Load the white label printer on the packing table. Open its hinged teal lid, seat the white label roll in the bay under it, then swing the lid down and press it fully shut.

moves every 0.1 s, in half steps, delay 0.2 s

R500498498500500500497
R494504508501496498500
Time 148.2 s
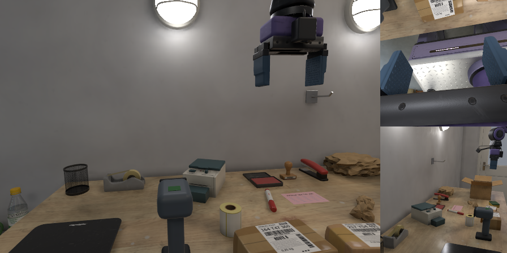C507 R548494347500600500599500513094e592380278

R485514524505490495495
R475524543506482492500
R467534561508474490493
R459544578511468485500
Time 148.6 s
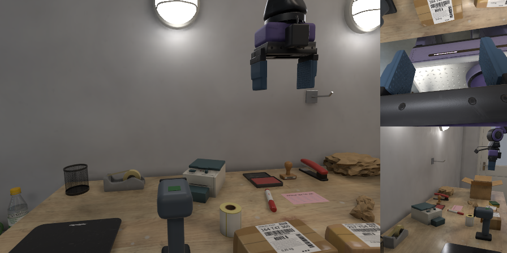C507 R546496351502600502598497518086e590380282

R452550592514462482493
R446554601516458482500
R442556604516458482492
R443558606516456482500
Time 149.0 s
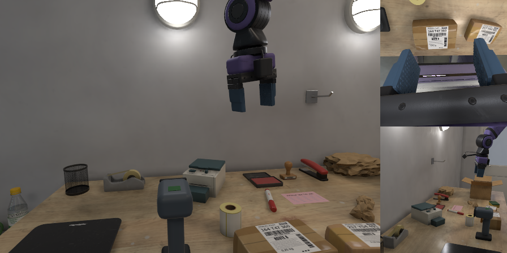C507 R536507369512599512589484542072e577384301

R443556606518456481493
R441556606518456481500
R441556606518456481493
R443556606516458482500
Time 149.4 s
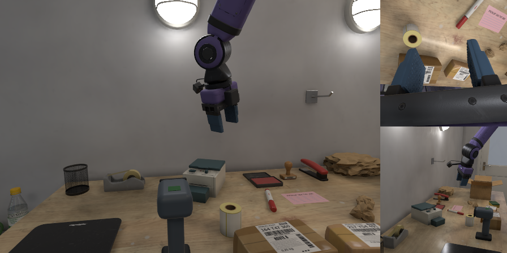C507 R521521395519593531565464567057e556398324

R442552604516458482496
R453554595515464484500
R471560585511472487500
R490564572508482492500
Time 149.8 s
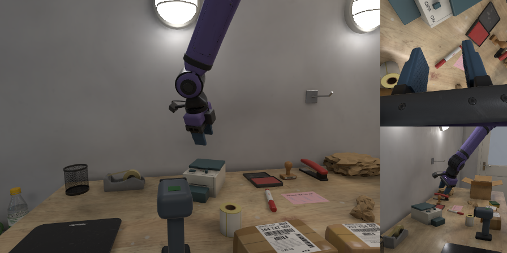C507 R510532415520587545540451578046e544410334

R505562556
R512554542504496499500
R513540530
R508520517
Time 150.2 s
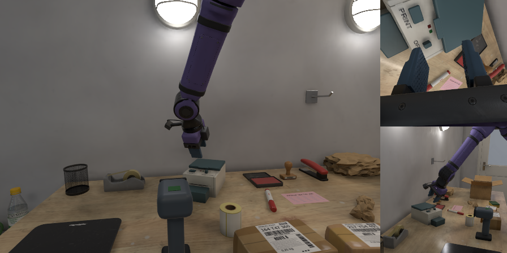C507 R508548430519584551528446579046e534427346

R508506506
R502498500
hold
hold
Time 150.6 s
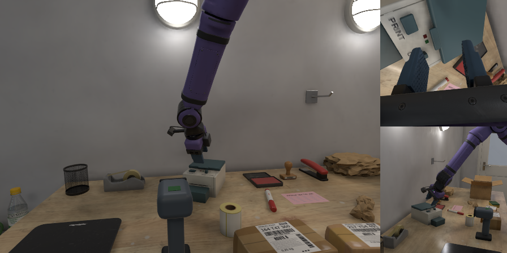C507 R509551433519584552528445579046e533430348

hold
R501496498
R501494498
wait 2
R502500500
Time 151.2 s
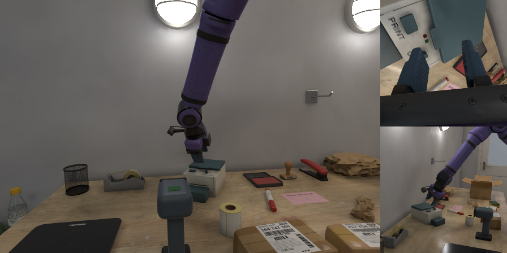C507 R509550433519584552528445579046e534430348

R504510507500502500500
R508520515
R508524517499502502500
R508522515
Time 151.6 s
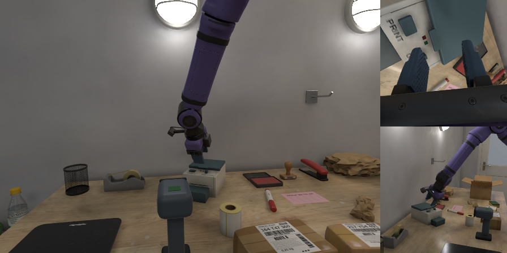C507 R510553434519584551529445579046e533432349

R505518511
R502514510
R504514509
R506512507
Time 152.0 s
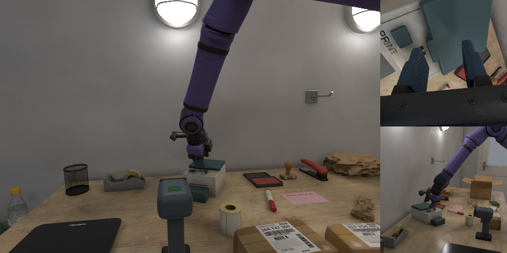C507 R510557437519584551530446579046e533435352

R506510507
R504506507
R503504505
R503504503
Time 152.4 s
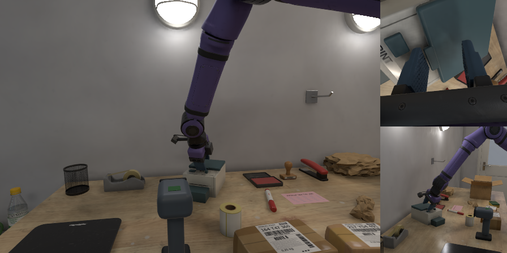C507 R511560439519584551530446579046e533438354

R503504503
R503506503500498498500
R501508504498496490500
R499510502496496482500
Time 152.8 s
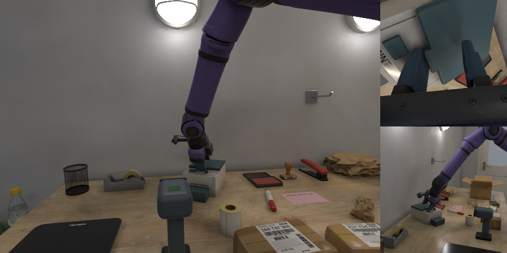C507 R512561440519584550529446579046e534439355

R496508501492496475500
R496508501489496470500
R496508501490496467500
R496508501490496467500
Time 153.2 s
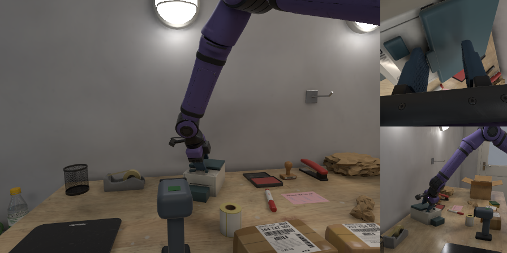C507 R511560441530583546520447583045e534443358

R496508501491496471500
R497508503494496477500
R499498502499496486500
R500488502
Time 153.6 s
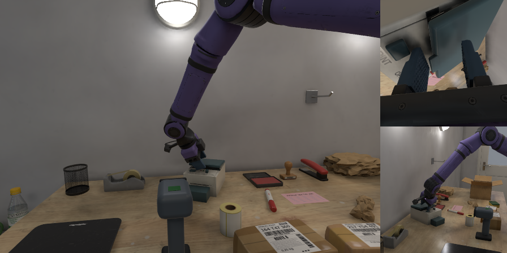C507 R510559441545579541509450586046e531447359

R504470507506498499500
R505450511510496498500
R508442517512496499500
R510438524513496501500
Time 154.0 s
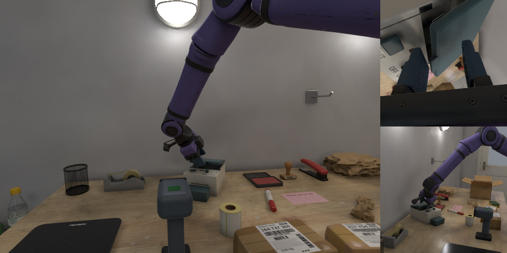C507 R510554443548576544504448585046e530446357

R517438535516498508500
R520442541521498518500
R524444550522500524500
R526448558524500525500
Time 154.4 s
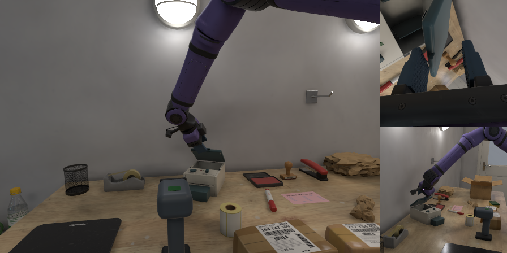C507 R513541450542573554507438578046e533438354

R528462557524500525500
R525472552522500522500
R520482541516502515500
R515490527511502510500
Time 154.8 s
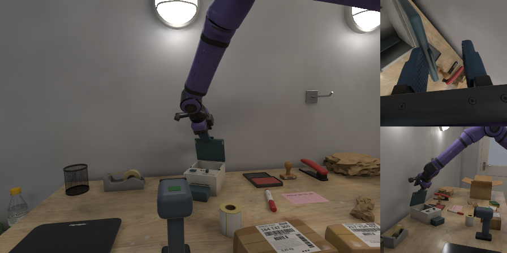C507 R518533463529569566520428567046e537435354

R509494512508500506500
R505496503
hold
hold
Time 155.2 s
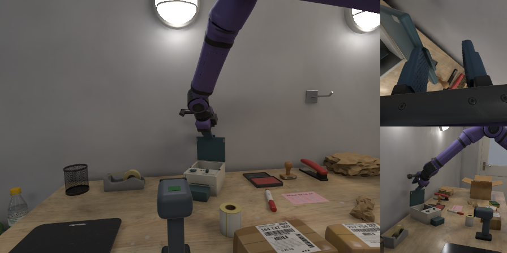C507 R520532467526567570524426563046e537435355

R494484485
R490470467
R487462452498500500500e510458471
R490466441494498501503e515450470
R499484428489494505500
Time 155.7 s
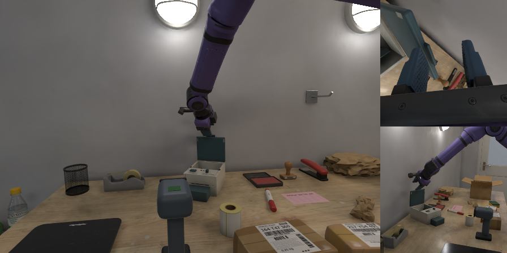C507 R519529464525567570524426563046e536432352

R509504416483492508505
R520518401478490509500
R522524384474488512504
R525526373470488513500
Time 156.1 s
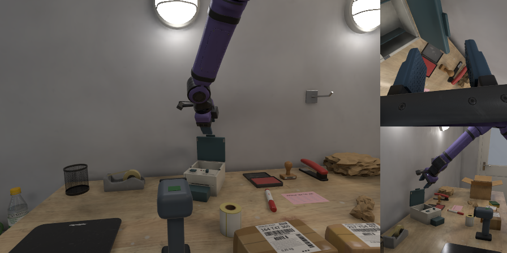C507 R519526449521573565523432569053e541421345

R526528366468486514504
R525530364468486514500
R525530363468486514504
R527530362468486514500
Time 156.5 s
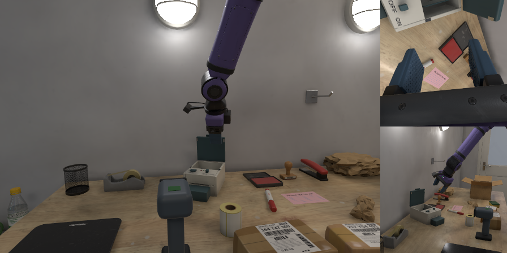C507 R524532423508586550521449584061e552409338

R527528364468484514503
R523526373470486513500
R521524388474488512500
R517524408476490512500
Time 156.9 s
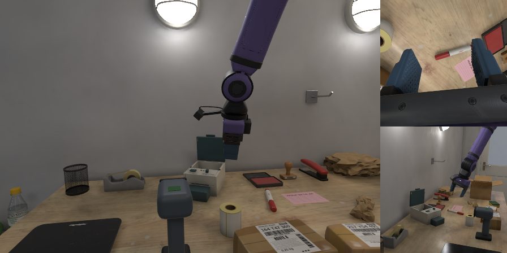C507 R531539390494596527514474596068e570401337

R512528429480492511500
R506542455482492510500
R502554475484492510503
R501552487486494510500
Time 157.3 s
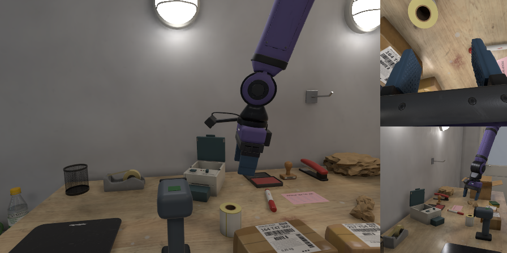C507 R534545373485598511509490599068e580403343

R498540492490496509500
R500520498
R500504498498500500500
R501498498
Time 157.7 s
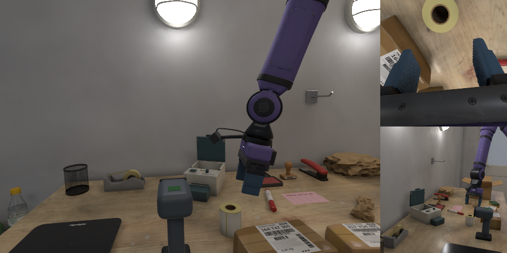C507 R534555370479598501505500600071e584412354

hold
hold
hold
hold
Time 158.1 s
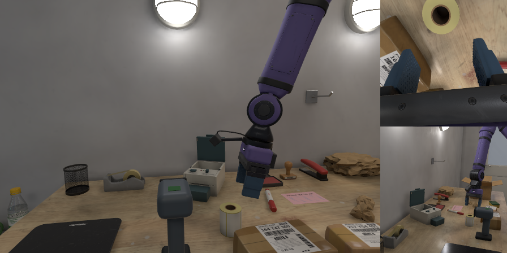C507 R535556370479598501505500600071e585412354

hold
R498500499
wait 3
R494508499500500510500
R484520500501500522497
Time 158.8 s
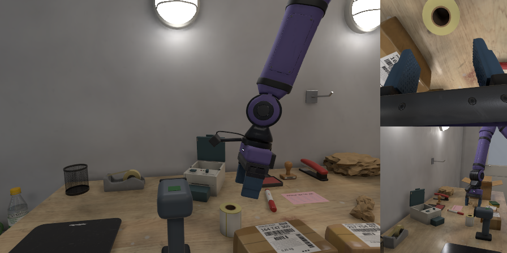C507 R534556371479598501505500600071e585412354

R473530500504500534500
R467534500503500540500
R467538500502500536500
R467540500503500530500e499560548
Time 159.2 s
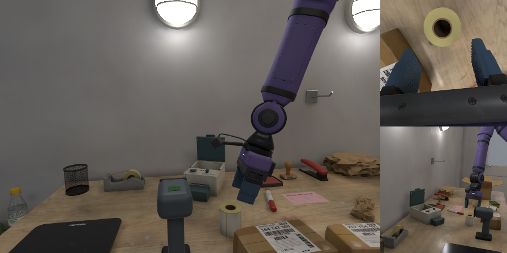C507 R531560371465594502505500600068e587417359

R469536499503500522500e486552538
R476530502501500514497e488542528
R487516499
R495504497
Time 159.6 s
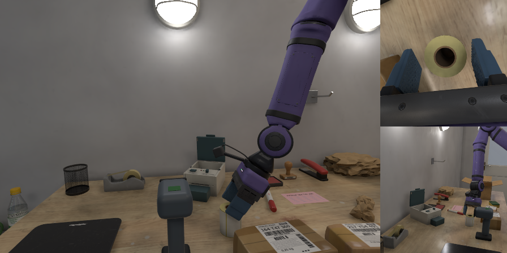C507 R523569371444583503505500600068e587431371

R500498498500500500497
hold
R502498500500500500497
hold
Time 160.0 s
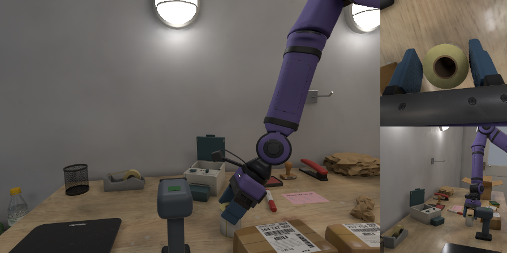C507 R522571371443582502505500600062e587432371

R500498498500500500497
hold
R500498498500500500497
hold
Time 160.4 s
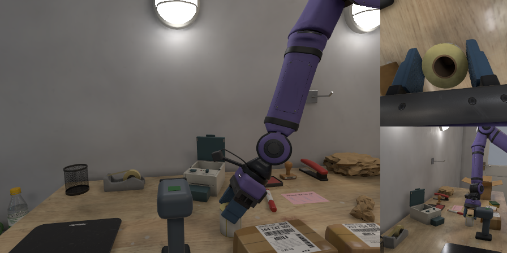C507 R522571371443582502504500600056e587432371

R500498498500500500497
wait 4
R500496502500500492500
R501492504499500480500
R501492506498500467500
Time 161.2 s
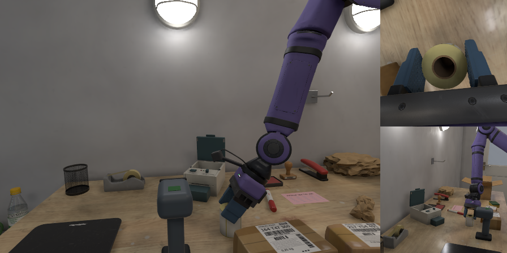C507 R522571371445583502504500600053e586431371

R503492505499500459500
R504496507498500455500
R502498510497500451500
R504502509496500448500
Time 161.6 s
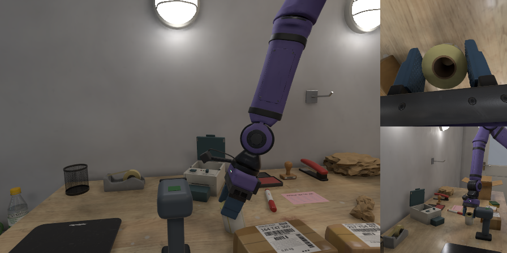C507 R523570373469595501505500600053e572424363

R504502509498500449500
R504506509499500451500
R504508507498500455500
R503508505498500466500
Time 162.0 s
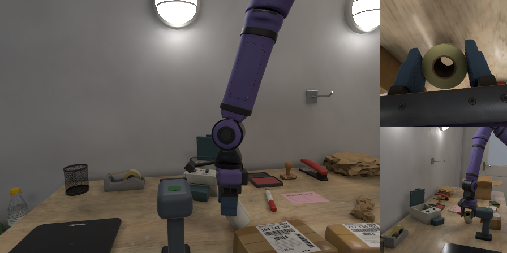C507 R524571375502600500505500600053e559424358

R502508501500500475500
R492510500501500485500
R479514499
R477520499
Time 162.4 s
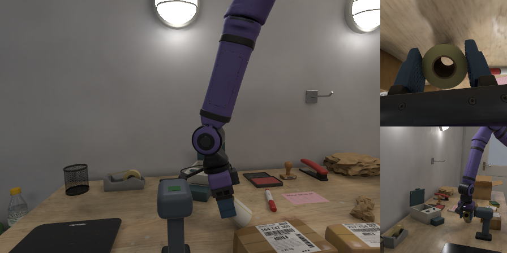C507 R523573377525597499505500600053e545429355

R477522499
R482524500
R485522499500500500519
R491512498
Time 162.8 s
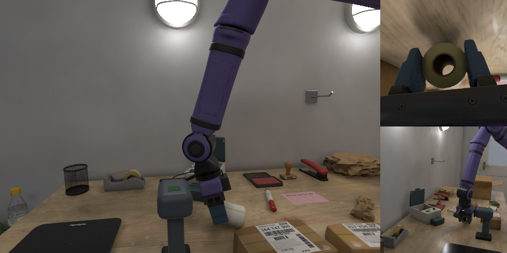C507 R518578377526597499505500600051e541434356

hold
hold
hold
hold
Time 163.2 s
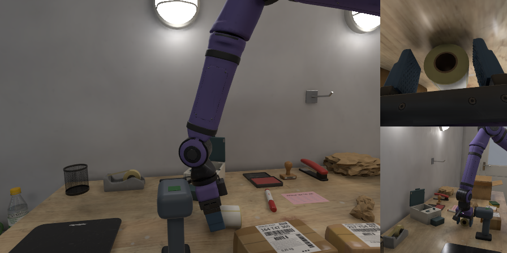C507 R517580377526597499505500600071e539436357

R502476500
R502452500
R501438498500504502500
R501440496502510501503
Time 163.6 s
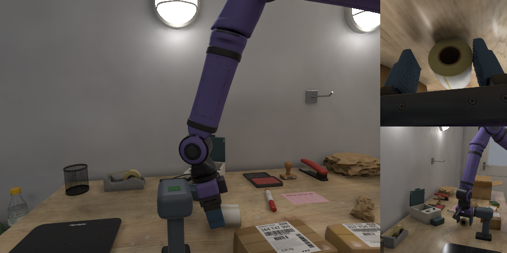C507 R517575377526597499505500600071e542432355

R505456495505524505500
R506474492508542508503
R509488488513560511500
R509492486515574513503
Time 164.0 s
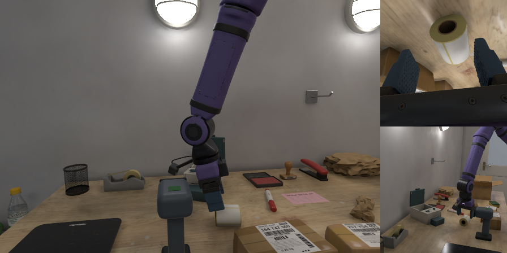C507 R518566376523597498518497598076e546425352

R513494487516578515500
R514492489518580516504
R513492487518580514500
R511492487518580514503
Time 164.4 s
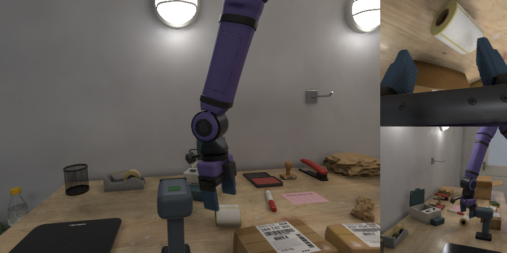C507 R520564374512599500568492573083e545420347

R512492489516576515500
R514492489516574515500
R512492491513558511500
R506494492510540508500
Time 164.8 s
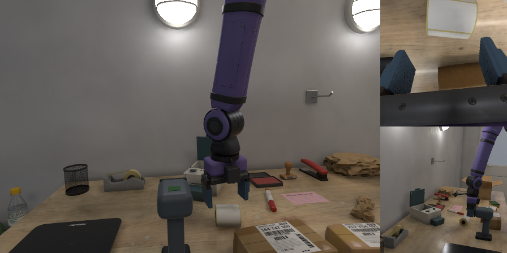C507 R523563372502600508598496521086e541416339

R503496497505522503500
R501498498502506500503
hold
hold
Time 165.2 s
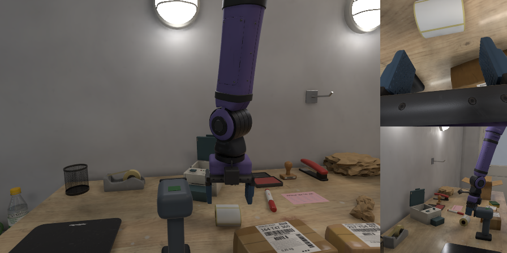C507 R524562371501599514600500495086e538414334

hold
hold
R502506516502500501497
R502514534506498501495
R503518547508498500500
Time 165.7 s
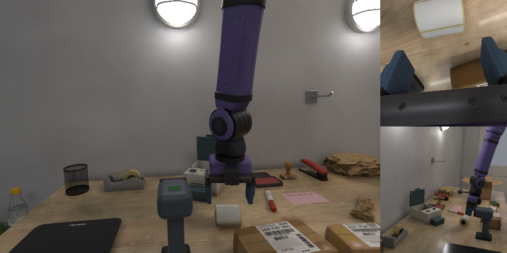C507 R524563372500599515600500495086e537415334

R503520547508498500497
R505526538506498501500
R502528524504498499497
R501528514
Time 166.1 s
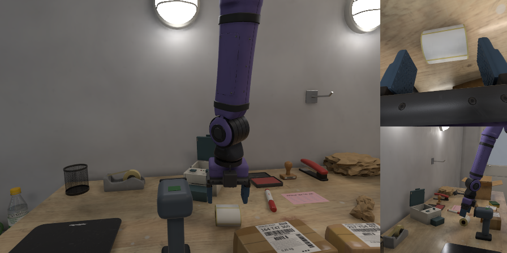C507 R524568382500598520600501497081e535421340

R500524508
R501514504
hold
hold
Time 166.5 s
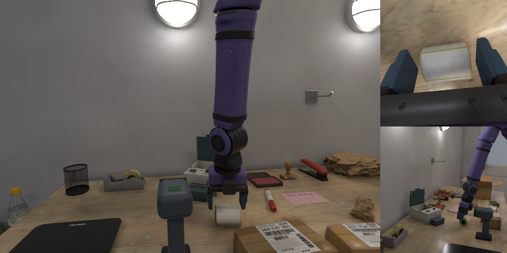C507 R524573384501598520600500497078e533425342

R501498498500500500460
R501498498500500500460
R500498498500500500460
R500498498500500500490
R500498498500500500490
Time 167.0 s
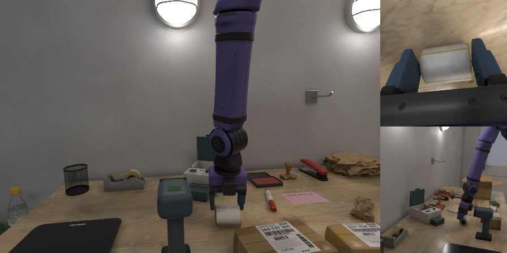C507 R524574384501598520600500497064e533426343

R501498498500500502490
hold
hold
hold
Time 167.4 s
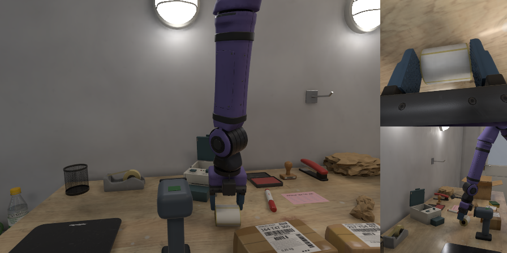C507 R524574384500598520600500498064e533426343

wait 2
R500480500
R500458500
R501436498
R502422500
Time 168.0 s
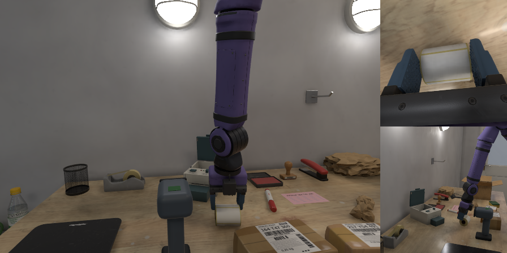C507 R524571384500598520600501498064e535422341

R502416508501502498500
R500418518501504498500
R500436535504506499500
R502454553506508499500
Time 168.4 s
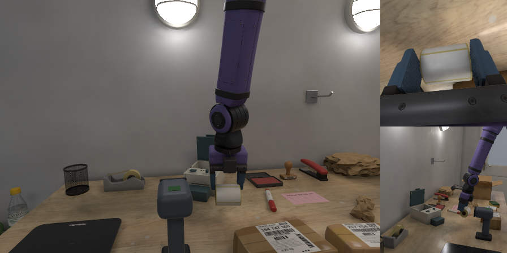C507 R525557385500598521600500497064e540413335

R501474574508512498500
R502488594510514500500
R503498610512516499500
R505498618514518497500e480546544
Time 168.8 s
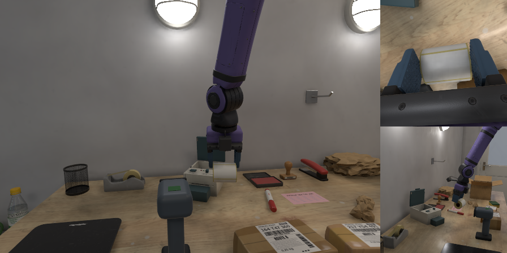C507 R524547399503597525599499489064e542412334

R503498616514518497500
R503498610514516497500
R502500596512514499500
R502500580510512500500
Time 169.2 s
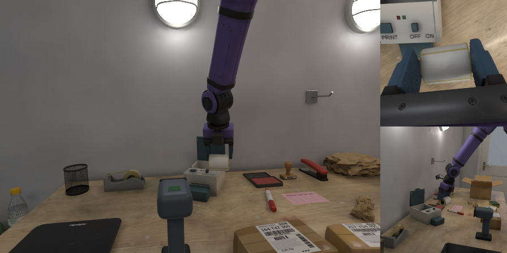C507 R525547425509594533597499476064e537422343

R502498559508508498500
R499496539506506499500
R498496519
R499498504
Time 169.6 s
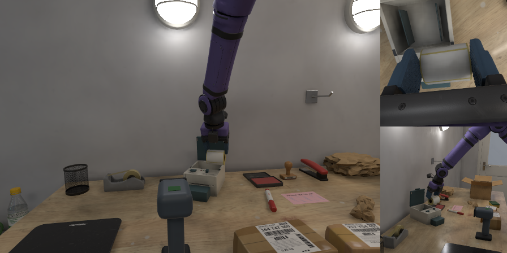C507 R525547440512592537595500469064e535429348

R501498498
hold
hold
hold
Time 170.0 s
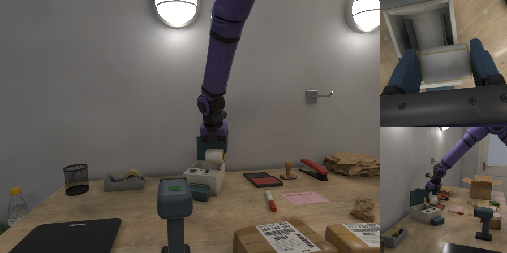C507 R524547442513591539595500468064e534430349

R486502511
R473508527
R467518535502500500500
R469524536504500499500
R478538530
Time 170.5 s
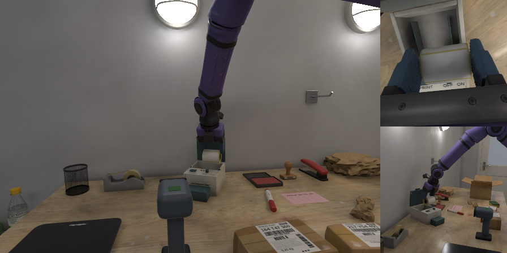C507 R520549447513591539595500468064e532436352

R491550521
R501556514
R504552509
R505540505
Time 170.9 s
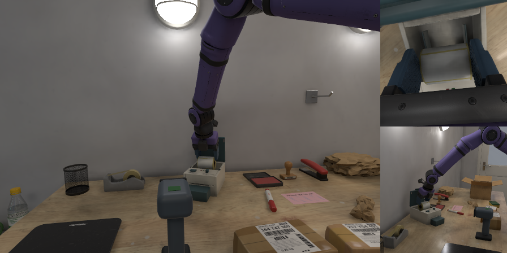C507 R517560453514591540595500468064e529447357

R503528503
R502520501
R502518500
hold
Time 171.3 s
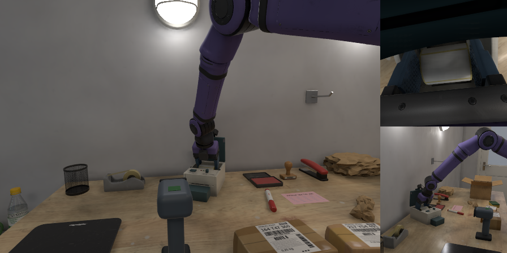C507 R517568454513591540595500468064e529452359

R500500498
hold
hold
R502500500500500500510
R502500500500500500509
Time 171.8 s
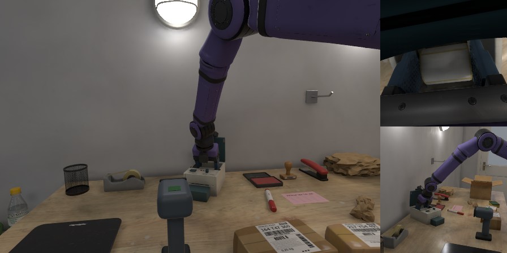C507 R517569454514591540595500468064e528453360

R501498498
R501498498
R499490496
R498474490
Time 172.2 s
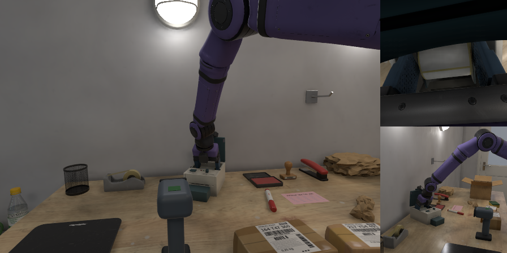C507 R517569454514591540595500468073e528454360

R496458484
R495450481502500500500
R493442481508500498497
R493430479517500494500
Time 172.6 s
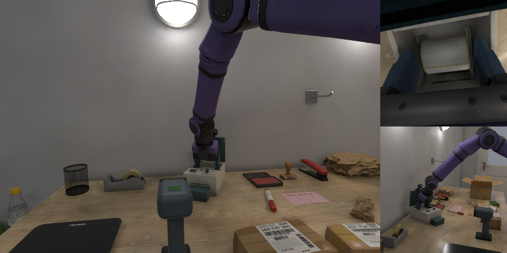C507 R517565453514591540595500468073e528449357

R497418486522500491480
R500414502524500490500
R509410519527500492474
R511410528528500489500
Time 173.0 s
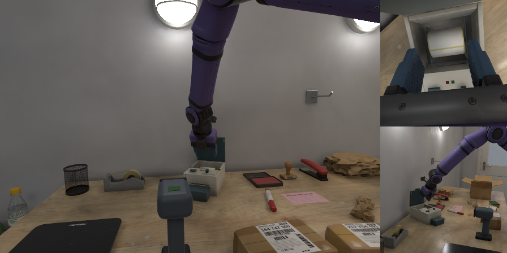C507 R516548449517584551595500468051e520439343

R516416539528502489485
R518440549524502490500
R524462558523500493500
R525482564521500493500
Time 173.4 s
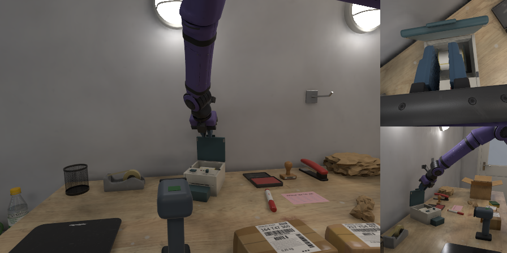C507 R518532455522573565595500468015e515439336

R522498557517500494500
R516514539511500495500
R509524519
R502530501
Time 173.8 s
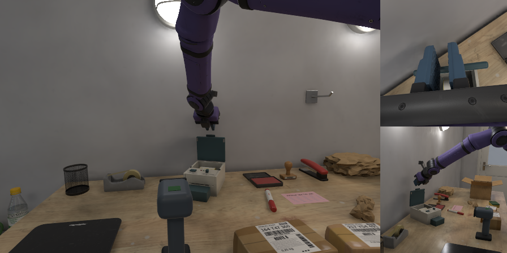C507 R522528469526561575595500467015e510451340

R495526481498500500500
R488516460495500503500
R480514441487500505500
R474524426479500507500
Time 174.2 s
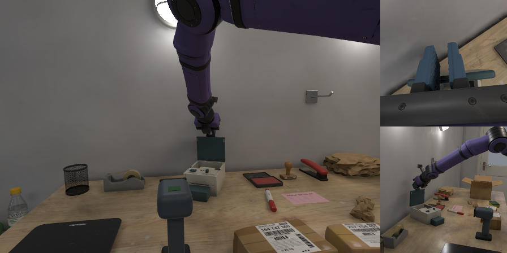C507 R522533469526560576595500467015e509454340

R474538424475500508500
R477550429474500510500
R482562441474500510500
R485570454474500510500
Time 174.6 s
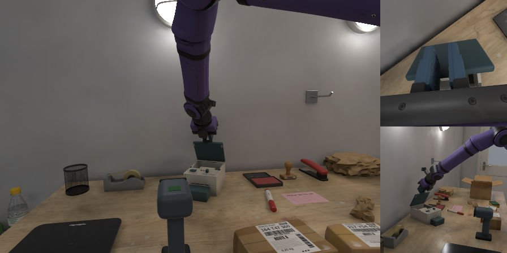C507 R518539455523571567595500468015e510445336

R491566469476500510500
R496554484481500507500
R499538494487500505500
R501526498
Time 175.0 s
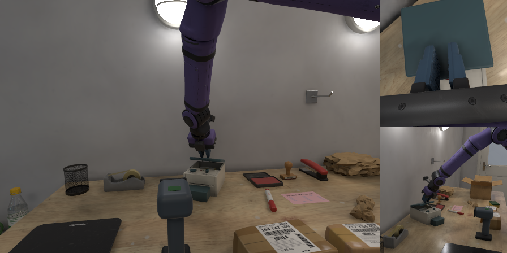C507 R514555445517584551595500467015e518444344

R502512500
R500506498
hold
hold
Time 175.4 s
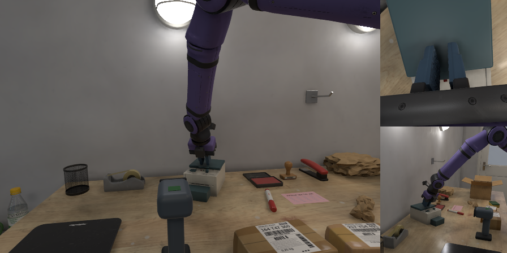C507 R514559445516587547595500467015e519445346

R501488498
R501468496500500500507
R498450490498500500500
R493444477494500501521
R486444458489500505500e533440482
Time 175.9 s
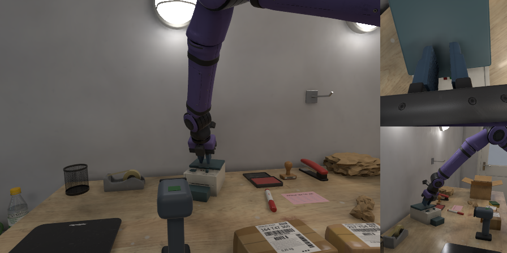C507 R514555444516587547595500467022e521441345

R480446441485500506525
R477442429483500506500
R474442426481500507521
R477446429481500507500
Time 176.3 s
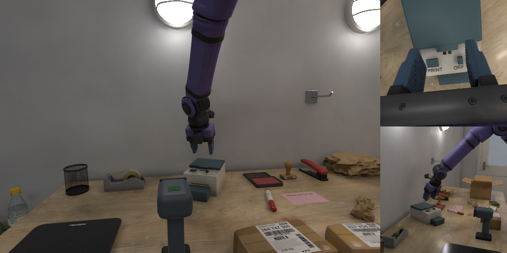C507 R511544434513591539595500468067e527427339

R479454439483500506509
R483462453487500505500
R490474467491500504500
R496486482
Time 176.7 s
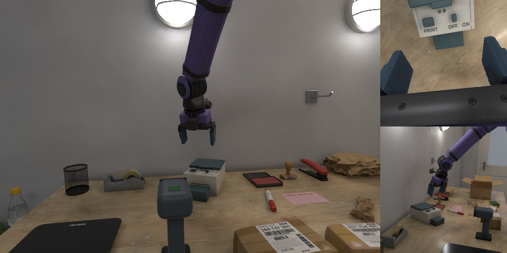C507 R506534422509595528595500468094e532419335

hold
hold
hold
hold
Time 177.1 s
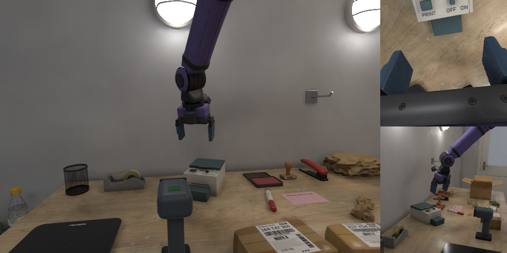C507 R505531417508597525595500468094e535416333

R500498498
hold
hold
hold
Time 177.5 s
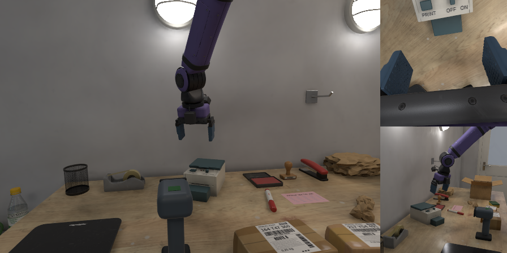C507 R505531417508597524595500468094e535416333

hold
hold
hold
hold
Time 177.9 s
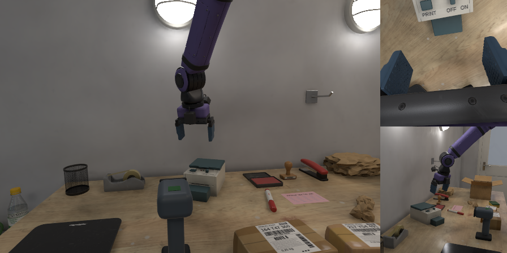C507 R505531417508597524595500468094e535416333

done
